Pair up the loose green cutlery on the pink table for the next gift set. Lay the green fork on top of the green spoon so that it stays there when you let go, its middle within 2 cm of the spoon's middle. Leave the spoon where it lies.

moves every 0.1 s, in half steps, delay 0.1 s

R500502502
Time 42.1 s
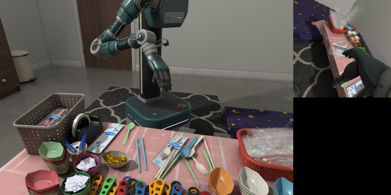C526 R518586453500600501554501416096t515488623i521606624m504606625r487607622l472604602e438558518

Rm500498500
Ri498500500m500481499r500489501l500498501
R502502500i496500500m500456485r500458494l502476507
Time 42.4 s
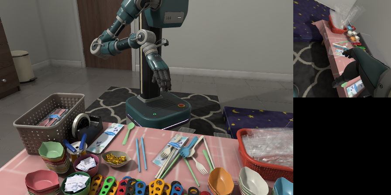C526 R517586453500600501554501416096t515488623i521606624m504600625r487604622l472604603e438558518

Ri495500500m502446462r502437467l506446496
Rm502461457r503451448l507440468
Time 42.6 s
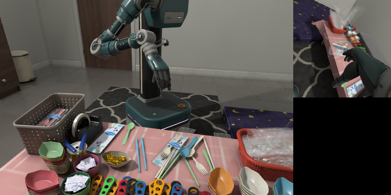C526 R518586453500600501554501416085t515488623i518605624m504571616r487575619l473588608e438558518

Ri498500500m502484470r502479458l505463455
Rl501490466
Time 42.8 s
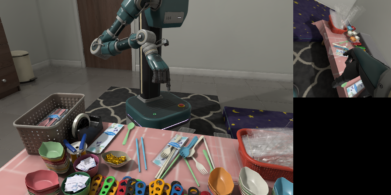C526 R518586453500600501554501416072t515488623i516604624m506545584r490540580l478540585e438558518

Rm500499494
Ri500499500m500500496r500501495l500501494
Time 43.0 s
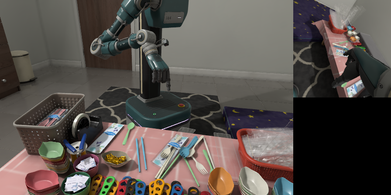C526 R518586453500600501554501416072t515488623i515605624m506544577r490539570l478538563e438558518

R511502492500494500500t500506501i500494501m500500497
R524504475500482498500t500511501i500489501
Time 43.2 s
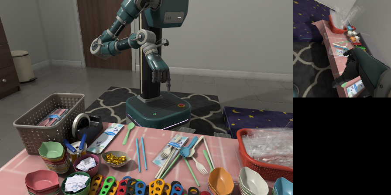C526 R518586452500600501555501416069t515489623i515602624m506544575r490540567l478539560e438558516

R537504460498472498500t500512501i500486498
R543506451498466498500t500511499i500486492
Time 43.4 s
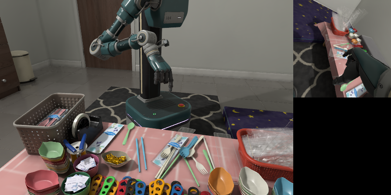C526 R522586448500600500563500422055t515498624i515593625m506544574r490540566l478539560e438558509

R549508448499462496500t500511493i500487484
R548510446499462496500t500513485i501489486
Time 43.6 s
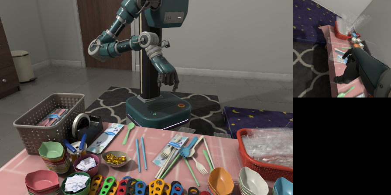C526 R527587442501600500573499431042t515506623i516582616m506544574r490540566l478539560e439558500

R548512446499462496500t500510484i501490491
R548514446497462496500t501508489i501490497
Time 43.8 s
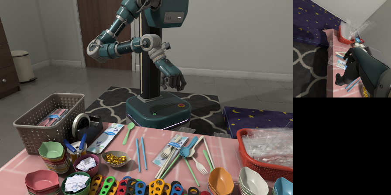C526 R532588436502600500581498442030t516514611i516576608m506544574r490540566l478539560e441556491

R547518448497462495500t501511496i501489500
R547520448499462494500t501510498i500495500
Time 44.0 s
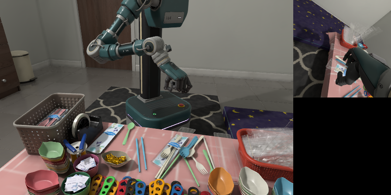C526 R536590431504600500589496454022t516519607i517569608m506544574r490540566l478539560e444555484

R547522448499462496500t501510499i501495500e545498440
R547522448497462496500t500499499i501497499
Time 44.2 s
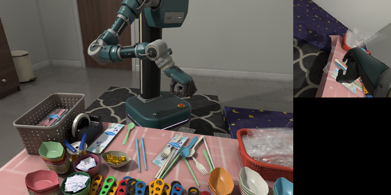C526 R541592425505600500594495466014t517526606i517566608m506544574r490540566l478539560e449555477

R546526452497462496500t500506497i502489495m500500497r500500497l501501498
R545528450497462496500t500500501i500499500m501500500r500499500l501500500
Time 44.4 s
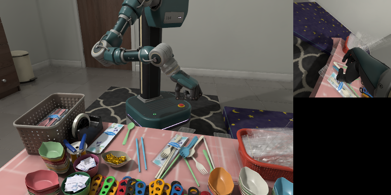C526 R546594420506600500598494479011t517526605i518562606m506544573r490540565l479539559e455555472

R545530450499462496500t500502501m500500501r500500501
R545530450499462496500t500500501i499501501r500500501l500500501
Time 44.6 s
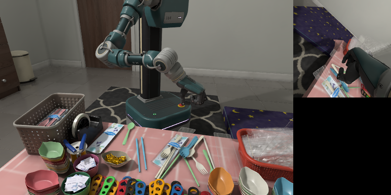C526 R551597414507600501599493493010t517528606i518562607m507543574r490540566l479539559e462556466

R543532451497462496500t501509496i501492496m500500498r500501498l500501498
R541536451497462496500t501501500i500501501m500500501r500501500l500501500
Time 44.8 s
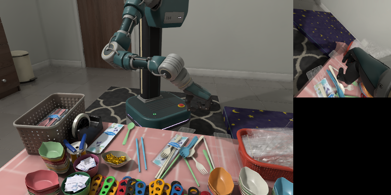C526 R555601409509600502599491507006t517531605i518560606m506543573r490540565l479539559e471555461

R540538453497468496500m500500501r500500501l500500501
R540540455497476496500
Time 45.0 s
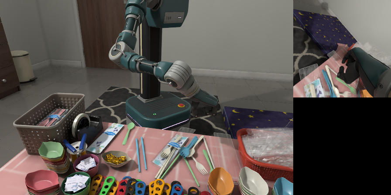C526 R559604404510599503598490519007t518531606i518562607m506543574r490541566l479539559e480554457

R534540465498484498500
R524534475
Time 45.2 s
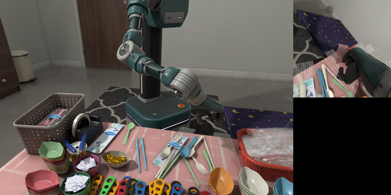C526 R563609400511599503596489525009t518530606i518564608m506543574r490540566l479539560e489552454

R511524486
hold
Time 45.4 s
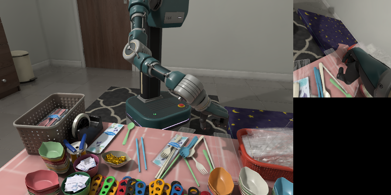C526 R565611398510599503596489526009t518530606i518564608m506543574r490540566l479539560e493551453

hold
hold
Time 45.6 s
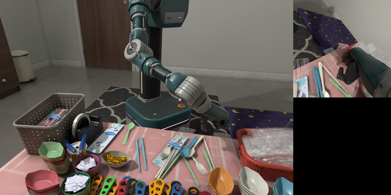C526 R565611398510599503596489526009t518530606i518564608m506543574r490540566l479539560e493551452

R500502500
R500508500e500506498
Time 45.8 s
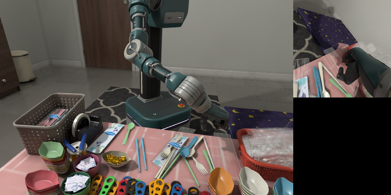C526 R565612398510599503596489526009t518530606i518564608m506543574r490540566l479539560e493551453

R500520502e500520498
R500538502e500534498
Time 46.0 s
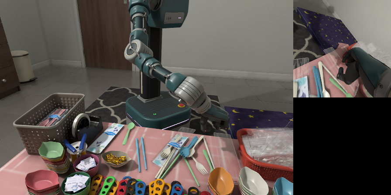C526 R565613398510599503596489526009t518530606i518564608m506543574r490540566l479539560e493553453

R500546502e500540498
R500542502e500542498
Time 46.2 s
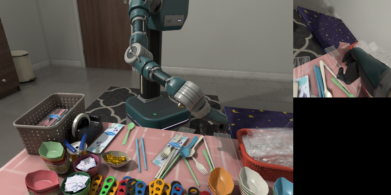C526 R565618398510599503596489526009t518530606i518564608m506543574r490540566l479539560e493557453

R500528502e498532498
hold
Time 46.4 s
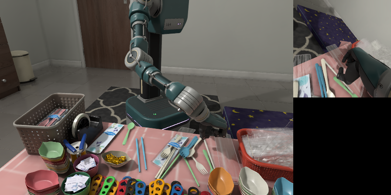C526 R565622398510599503596489526009t518530606i518564608m506543574r490540566l479539560e493561453

R500502500
hold
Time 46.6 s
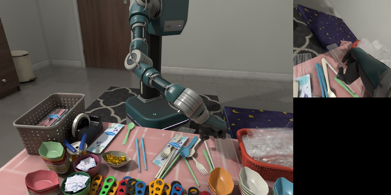C526 R565622398510599503596489526009t518530606i518564608m506543574r490540566l479539560e493562453

hold
hold
R494520501
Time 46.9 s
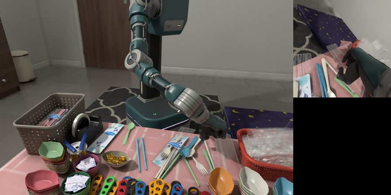C526 R565622398510599503596489526009t518530606i518564608m506543574r490540566l479539560e493562453

R488538502
R488548502
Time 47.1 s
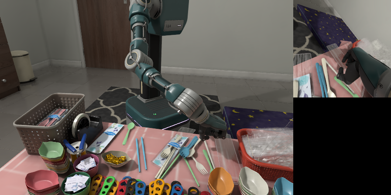C526 R564624398510599503596489526009t518530606i518564608m506543574r490540566l479539560e494562453

R492542502
R496530501
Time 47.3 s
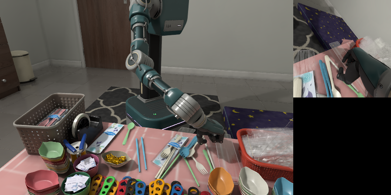C526 R563629398510599503596489526009t518530606i518564608m506543574r490540566l479539560e495562454

R500518500
R504508499498504500500
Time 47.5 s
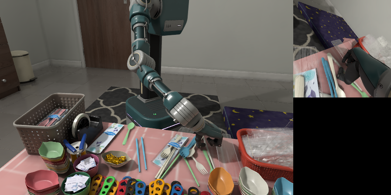C526 R562632398510599503596489526009t518530606i518564608m506543574r490540566l479539560e496562454

R508504498500510500500
R514502497500520500500
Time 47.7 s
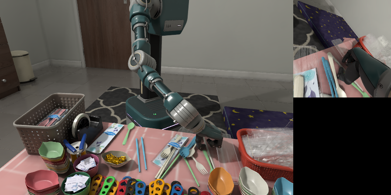C526 R563632398510599502597489524009t518530606i518564608m506543574r490540566l479539560e496563454

R522500496500528500500
R526500495500532500500
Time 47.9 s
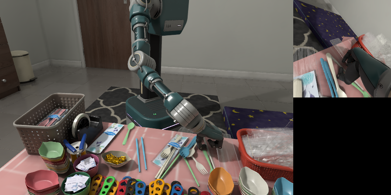C526 R564632398511599502598489519009t518530606i518564608m506543574r490540566l479539560e496564455

R527502495500534500500
R527502495498530500500
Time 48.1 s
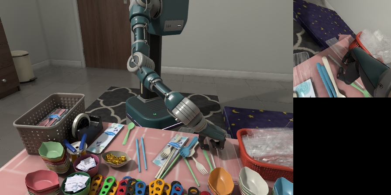C526 R567632397511599501599489504009t518530606i518564608m506543574r490540566l479539560e495566457

R524502497498522500500
R520500498
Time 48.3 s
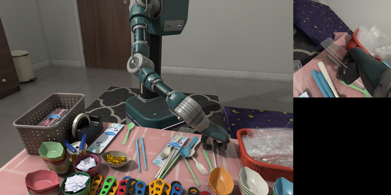C526 R570632396510599499599490494009t518530606i518564608m506543574r490540566l479539560e495567458

R515500501500504500500
R508500500
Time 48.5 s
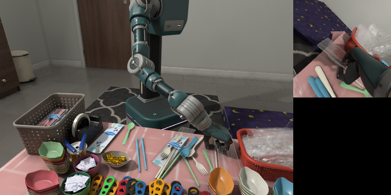C526 R572632396510599499599490491009t518530606i518564608m506543574r490540566l479539560e495567458

hold
hold
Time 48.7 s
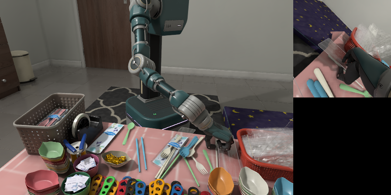C526 R573632396510599499599490491009t518530606i518564608m506543574r490540566l479539560e496567458

R493488493500498500500
R481474487500496502500
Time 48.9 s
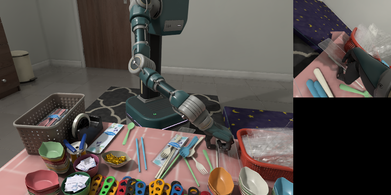C526 R573632396510599499599490491009t518530606i518564608m506543574r490540566l479539560e496567458

R465470476499492506500
R453480471500488508500
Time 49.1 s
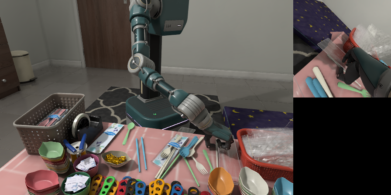C526 R570629394509600500599491493009t518530606i518564608m506543574r490540566l479539560e494565456

R448492465500488508500
R453502469499488506500
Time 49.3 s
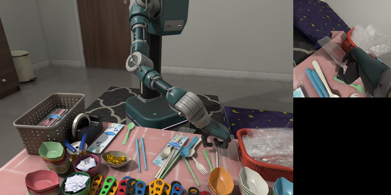C526 R565627391506600500600494497009t518530606i518564608m506543574r490540566l479539560e494563454

R465516478
R479524488500498502500
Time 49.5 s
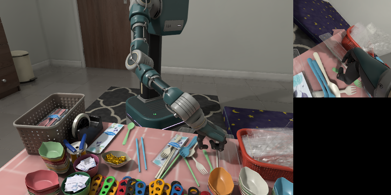C526 R560628388504600500600496501009t518530606i518564608m506543574r490540566l479539560e494561452

R493526497
R500520498
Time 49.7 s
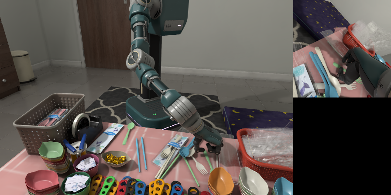C526 R558630387504600500600496502009t518530606i518564608m506543574r490540566l479539560e495561452

R500520502
R500516502
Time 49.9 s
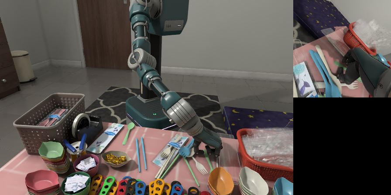C526 R558632387504600500600496501009t518530606i518564608m506543574r490540566l479539560e498560451

R500510500
hold
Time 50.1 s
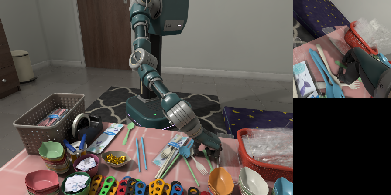C526 R558633387504600500600496501009t518530606i518564608m506543574r490540566l479539560e498560451

Rt499500501
Ri499501500
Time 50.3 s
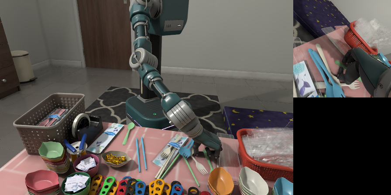C526 R558633387504600500600496501008t518530606i518563608m506543574r490540566l479539560e498560451

Rt499502501i500498500
Rt499504501i500495500
hold
Rt500503500i501495500
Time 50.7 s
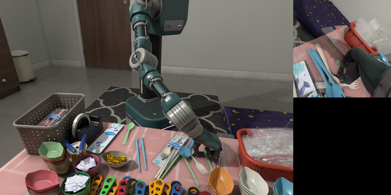C526 R558633387504600500600496501006t518532606i518562608m506543574r490540566l479539560e498560451

Ri500495500
Rt500502501
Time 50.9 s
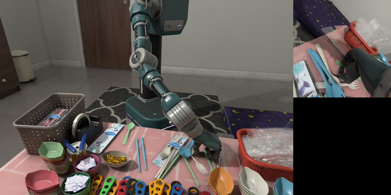C526 R558633387504600500600496501001t517534606i518557608m506543574r490540566l479539560e498560451

Rt500499500i500499500r500500499l500500499
Rt501502499i501498499m500500497r500500497l500500497
Rl501500497
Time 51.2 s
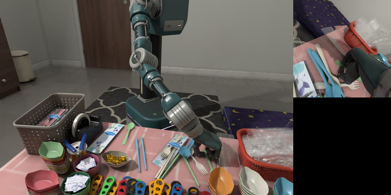C526 R558633387504600500600496501002t517534606i519557607m506543574r490540565l478539559e499560451

Rt500503499i500497499m500500497r500500497
Rm500500497r500500497l501501498
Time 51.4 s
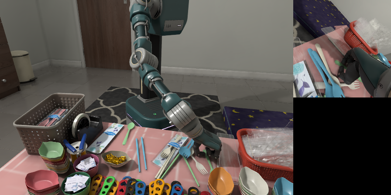C526 R558633387504600500600496501001t518534605i519557607m506544571r490540563l479539557e499560451

hold
Rm500500497r500500497l500500498
Rm500500497l500500498
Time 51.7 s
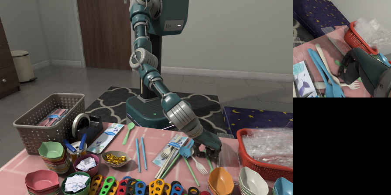C526 R558633387504600500600496501001t517534606i518557607m506544569r490540561l479540555e498560451

R498498502
R499490504m500500497r500501498l500501498
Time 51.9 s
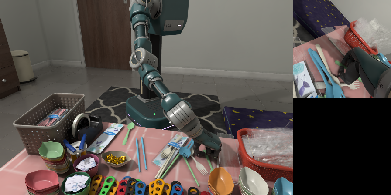C526 R558633387504600500600496501001t517534606i518557608m506544567r490540560l479540554e498560451

R499484506t501503499i501496498m500501498
R500478508
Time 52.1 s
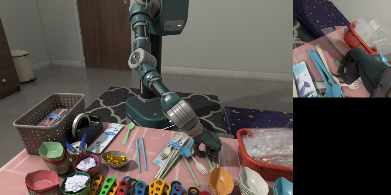C526 R558632387504600500600496501001t517534606i518557608m507544565r490541558l478541553e496561452

R501474514500504500500r500501499
R500470520500510500500
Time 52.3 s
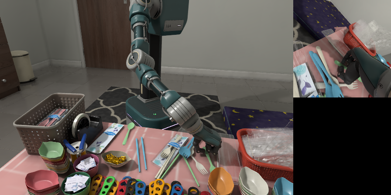C526 R558629388504600500600496500001t518534606i519557608m506544565r490541558l478541552e493562453

R496470523500518500500e440514516
R490470522500524500500
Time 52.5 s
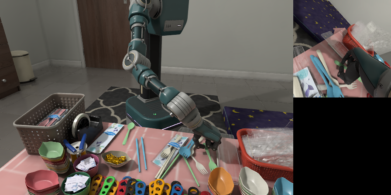C526 R558626390504600500600496497001t518534606i519557608m506545565r490542558l478541552e490563454

R484472522500530500500
R477474519500536500500
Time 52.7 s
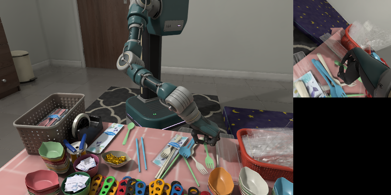C526 R556623393503600499599497484001t518534606i519557608m506545565r490542558l478541552e481565457

R473478516500540500500
R468482514500540500500
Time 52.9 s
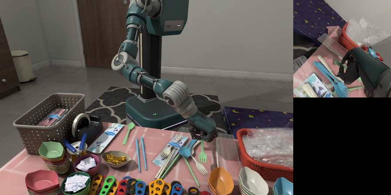C526 R554620394503600499596497474001t518534606i519557608m506545565r490542558l478541552e477566459

R466486513500540500500
R464488511500540498500
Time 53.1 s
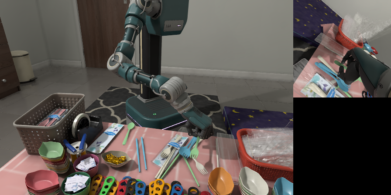C526 R551619395503600498592497461001t518534606i519557608m506545565r490542558l478541552e472567462

R464492511502540498500
R463494509502540500500
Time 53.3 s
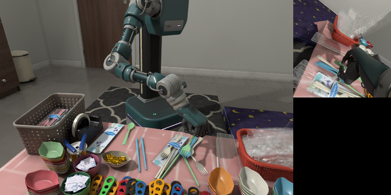C526 R546617397503600498583496445001t518534606i519557608m506545565r490542558l478541552e465568467

R463494509500540502500
R463494509500538500500
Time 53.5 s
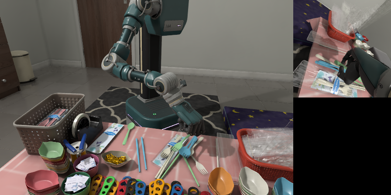C526 R542616397503600498574496433001t518534606i519557608m506545565r490542558l478541552e462569470

R461496508500538500500
R461498508500540500500
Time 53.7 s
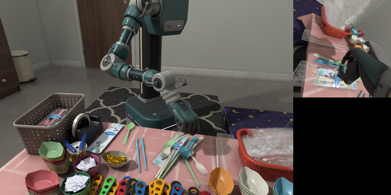C526 R539616398503600497567496426001t518534606i519557608m506545565r490542558l478541552e461570472

R461498508500540500500
R463498507500540500500
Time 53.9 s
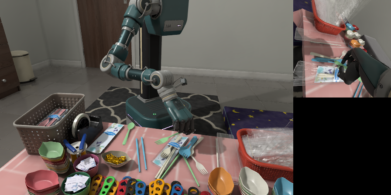C526 R534615399502600497553496415001t518534606i519557608m506545565r490542558l478541552e460573478

R463500507500540502500
R461502510500540502500
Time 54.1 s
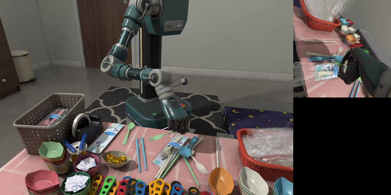C526 R530615400502600497540496408001t518534606i519557608m506545565r490542558l478541552e460575481

R461500508500538500500
R461500508500538500500
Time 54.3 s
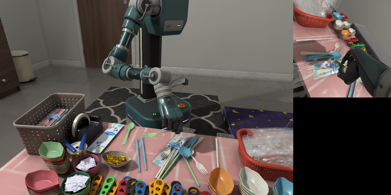C526 R526615401502600497527496404001t518534606i519557608m506545565r490542558l478541552e460576485

R463502507500538502500
R463502507500540502500
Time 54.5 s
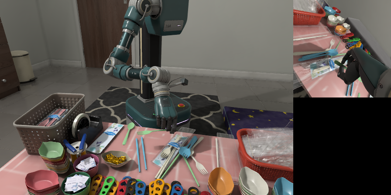C526 R522615401501600497517497401001t518534606i519557608m506545565r490542558l478541552e461577487

R461502508500540500500
R461504508500540500500
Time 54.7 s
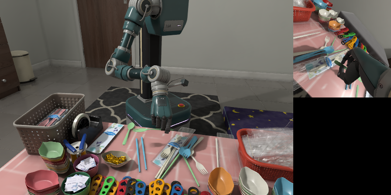C526 R518615402501600497499497400002t518534606i519557608m506545565r490542558l478541552e463580491

R461504508498538502500
R463504507500538502500
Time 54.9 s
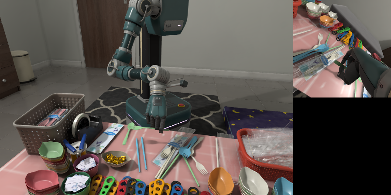C526 R513616403500600497485497401002t518534606i519557608m506545565r490542558l478541552e465581493

R460504506500540500500
R461504508500540500500
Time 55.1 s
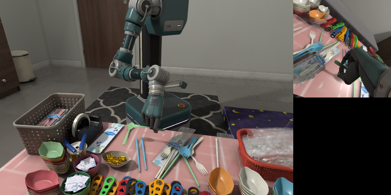C526 R509616403499600497471497404002t518534606i519557608m506545565r490542558l478541552e467583495

R461506508500540502500t500504498
R463506507500538502500
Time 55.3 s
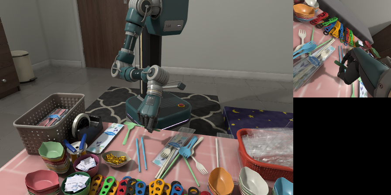C526 R505616404499600497458497409001t518534606i519557608m506545565r490542558l478541552e469584497

R462506505500538500500
R463506507500540500500
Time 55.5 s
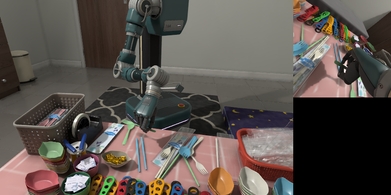C526 R501617405498600497446497416001t518534606i519557608m506545565r490542558l478541552e472585497

R461506508500540500500
R463508507500538502500
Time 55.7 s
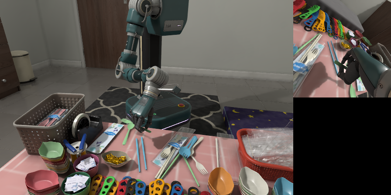C526 R497618406498600498434497425001t518534606i519557608m506545565r490542558l478541552e474585498

R461508508500538502500
R463508507500540500500
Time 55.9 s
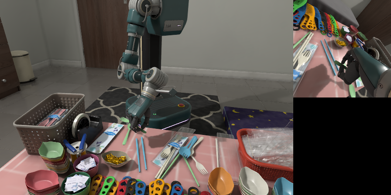C526 R493618407497600498425497434001t518534606i519557608m506545565r490542558l478541552e476586498

R463510507500540500500e516500491
R462510505500540500500
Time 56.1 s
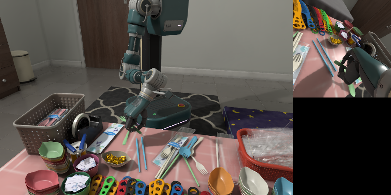C526 R489619407498600498416497446001t518534606i519557608m506545565r490542558l478541552e478586498

R461510508500538502500
R463510509500538502500
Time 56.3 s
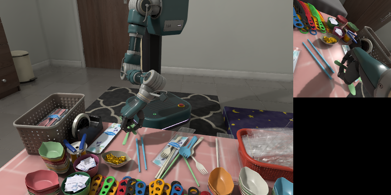C526 R485620408497600499409497459001t518534606i519557608m506545565r490542558l478541552e480586497

R463512507500540500500
R464512505500540500500
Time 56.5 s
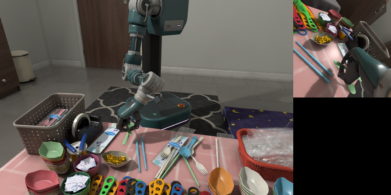C526 R481621409497600499404497472001t518534606i519557608m506545565r490542558l478541552e482586496

R467514507500540500500
R469514508500538500500
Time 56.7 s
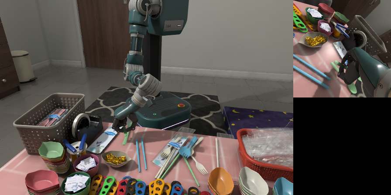C526 R478623410497600500401497486001t518534606i519557608m506545565r490542558l478541552e485586494

R471514508500534500500
R476512505500532502500
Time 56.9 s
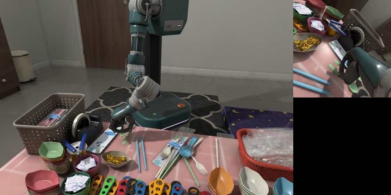C526 R475624410497600500400497499001t518534606i519557608m506545565r490542558l478541552e486586493

R482510504500526502500
R487508505500518500500
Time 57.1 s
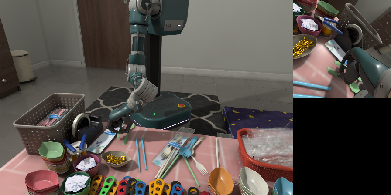C526 R473625411496600501400496509001t518534606i519557608m506545565r490542558l478541552e488585491

R491506504
hold
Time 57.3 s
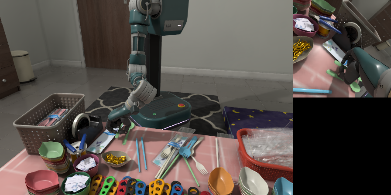C526 R472626411497600501401497512001t518534606i519557608m506545565r490542558l478541552e488585490

hold
hold
R514500499498502498500
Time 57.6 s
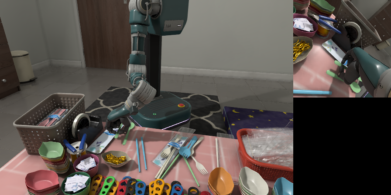C526 R471626411497600501401497512001t518534606i519557608m506545565r490542558l478541552e488585490

R526502497497502495500
R534506497496502493500e511500494
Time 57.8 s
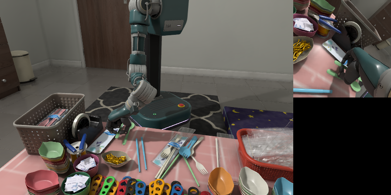C526 R474626411498600500401499513001t518534606i519557608m506545565r490542558l478541552e490585490

R532510498496502493500
R524514499
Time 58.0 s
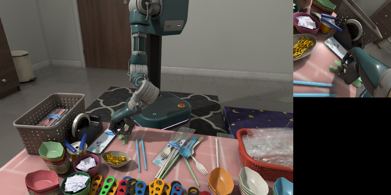C526 R478627410501600499401501514001t518534606i519557608m506545565r490542558l478541552e491585490

R516516499499500496500
R508518498
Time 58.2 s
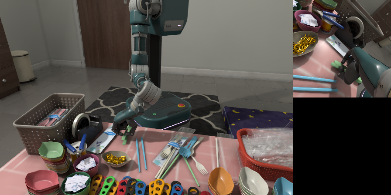C526 R479628410502600498401502514001t518534606i519557608m506545565r490542558l478541552e491585490

R502518500
R500516502
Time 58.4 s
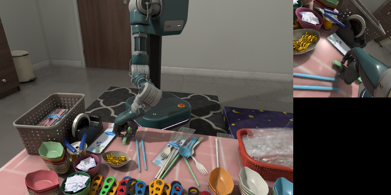C526 R480630410503600499401503514001t518534606i519557608m506545565r490542558l478541552e492585490

R500512502
hold
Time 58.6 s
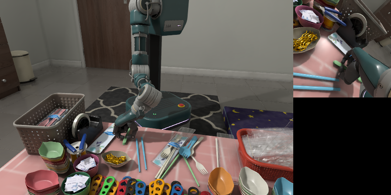C526 R480632410503600499401503514001t518534606i519557608m506545565r490542558l478541552e492586490

hold
hold
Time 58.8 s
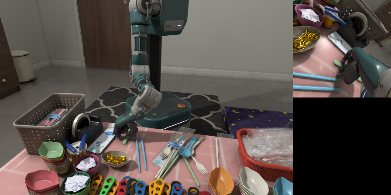C526 R480632410503600499401503514001t518534606i519557608m506545565r490542558l478541552e492586490

Rt500502499i500498500
Rt500501500i500499500
Rt500499500i500501500
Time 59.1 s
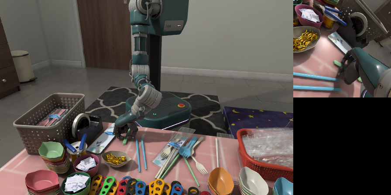C526 R480632410503600499401503514001t517534606i519557608m506545565r490542558l478541552e492586490

Rt500498500i500502499
Rt500497500i500503500
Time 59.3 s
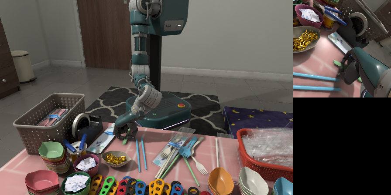C526 R480632410503600499401503514002t517534606i519557608m506545565r490542558l478541552e492586490

Rt500493500i499508500m500499504r500500503l500500502
Rt500495500m500500506r500500504
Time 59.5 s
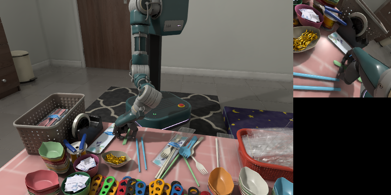C526 R480632410503600499401503514005t517532606i519559608m506544565r490542558l478541552e492586490

Ri499505500m500499507r500499503l500499505
Rm500500505r500500502
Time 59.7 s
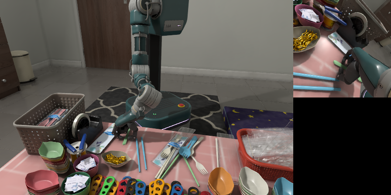C526 R480632410503600499401503514012t517528606i518565608m506544570r490542561l478541554e492586490

Rr500500502l500500503
R500498500m500500502l500500502
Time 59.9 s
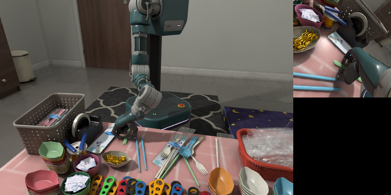C526 R480632410503600499401503514012t518527606i518566608m506544573r490541562l478540557e492586490

R500490500r499500502
R498478500r499500502
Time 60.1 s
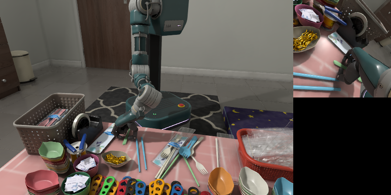C526 R480631410503600499401503514012t518527606i518566608m506543574r490541563l478540558e492585490

R498464502r500500502l501499501
R495450503
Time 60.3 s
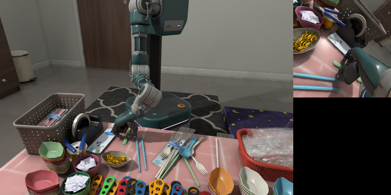C526 R480629410503600499401503514012t518527606i518566608m506543574r490541564l478540559e492585490

R488438502r500499501
R482432504r500499501
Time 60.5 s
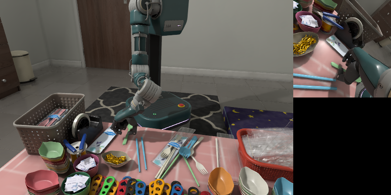C526 R479625410503600498401503514012t518527606i518566608m506543574r490541565l479539560e492585490

R476432505
R473442505e498496488
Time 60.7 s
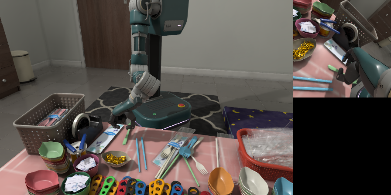C526 R477616410503600498401503514012t518527606i518566608m506543574r490540566l479539560e490585488

R474454505e515496491
R484470503e519496492
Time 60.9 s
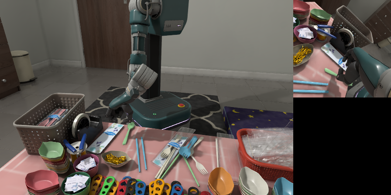C526 R474610411503600498401503514012t518527606i518566608m506543574r490540566l479539560e491585488

R492486502e511498492
hold
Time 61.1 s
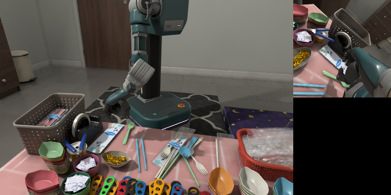C526 R473607411503600498401503514012t518527606i518566608m506543574r490540566l479539560e492585488

hold
hold
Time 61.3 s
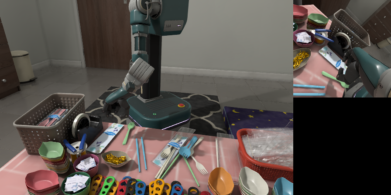C526 R472607411503600499401503514012t518527606i518566608m506543574r490540566l479539560e492585488

hold
hold
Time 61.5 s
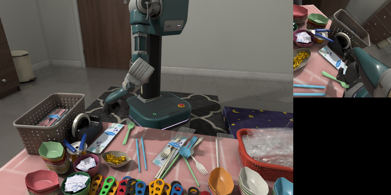C526 R472607411503600499401503514012t518527606i518566608m506543574r490540566l479539560e492585488

hold
hold
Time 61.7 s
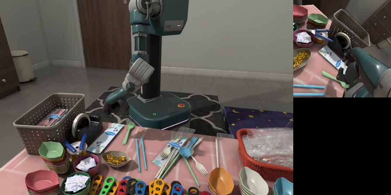C526 R472607411503600499401503514012t518527606i518566608m506543574r490540566l479539560e492585488

hold
hold
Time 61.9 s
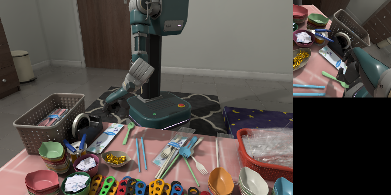C526 R472607411503600499401503514012t518527606i518566608m506543574r490540566l479539560e492585488

done
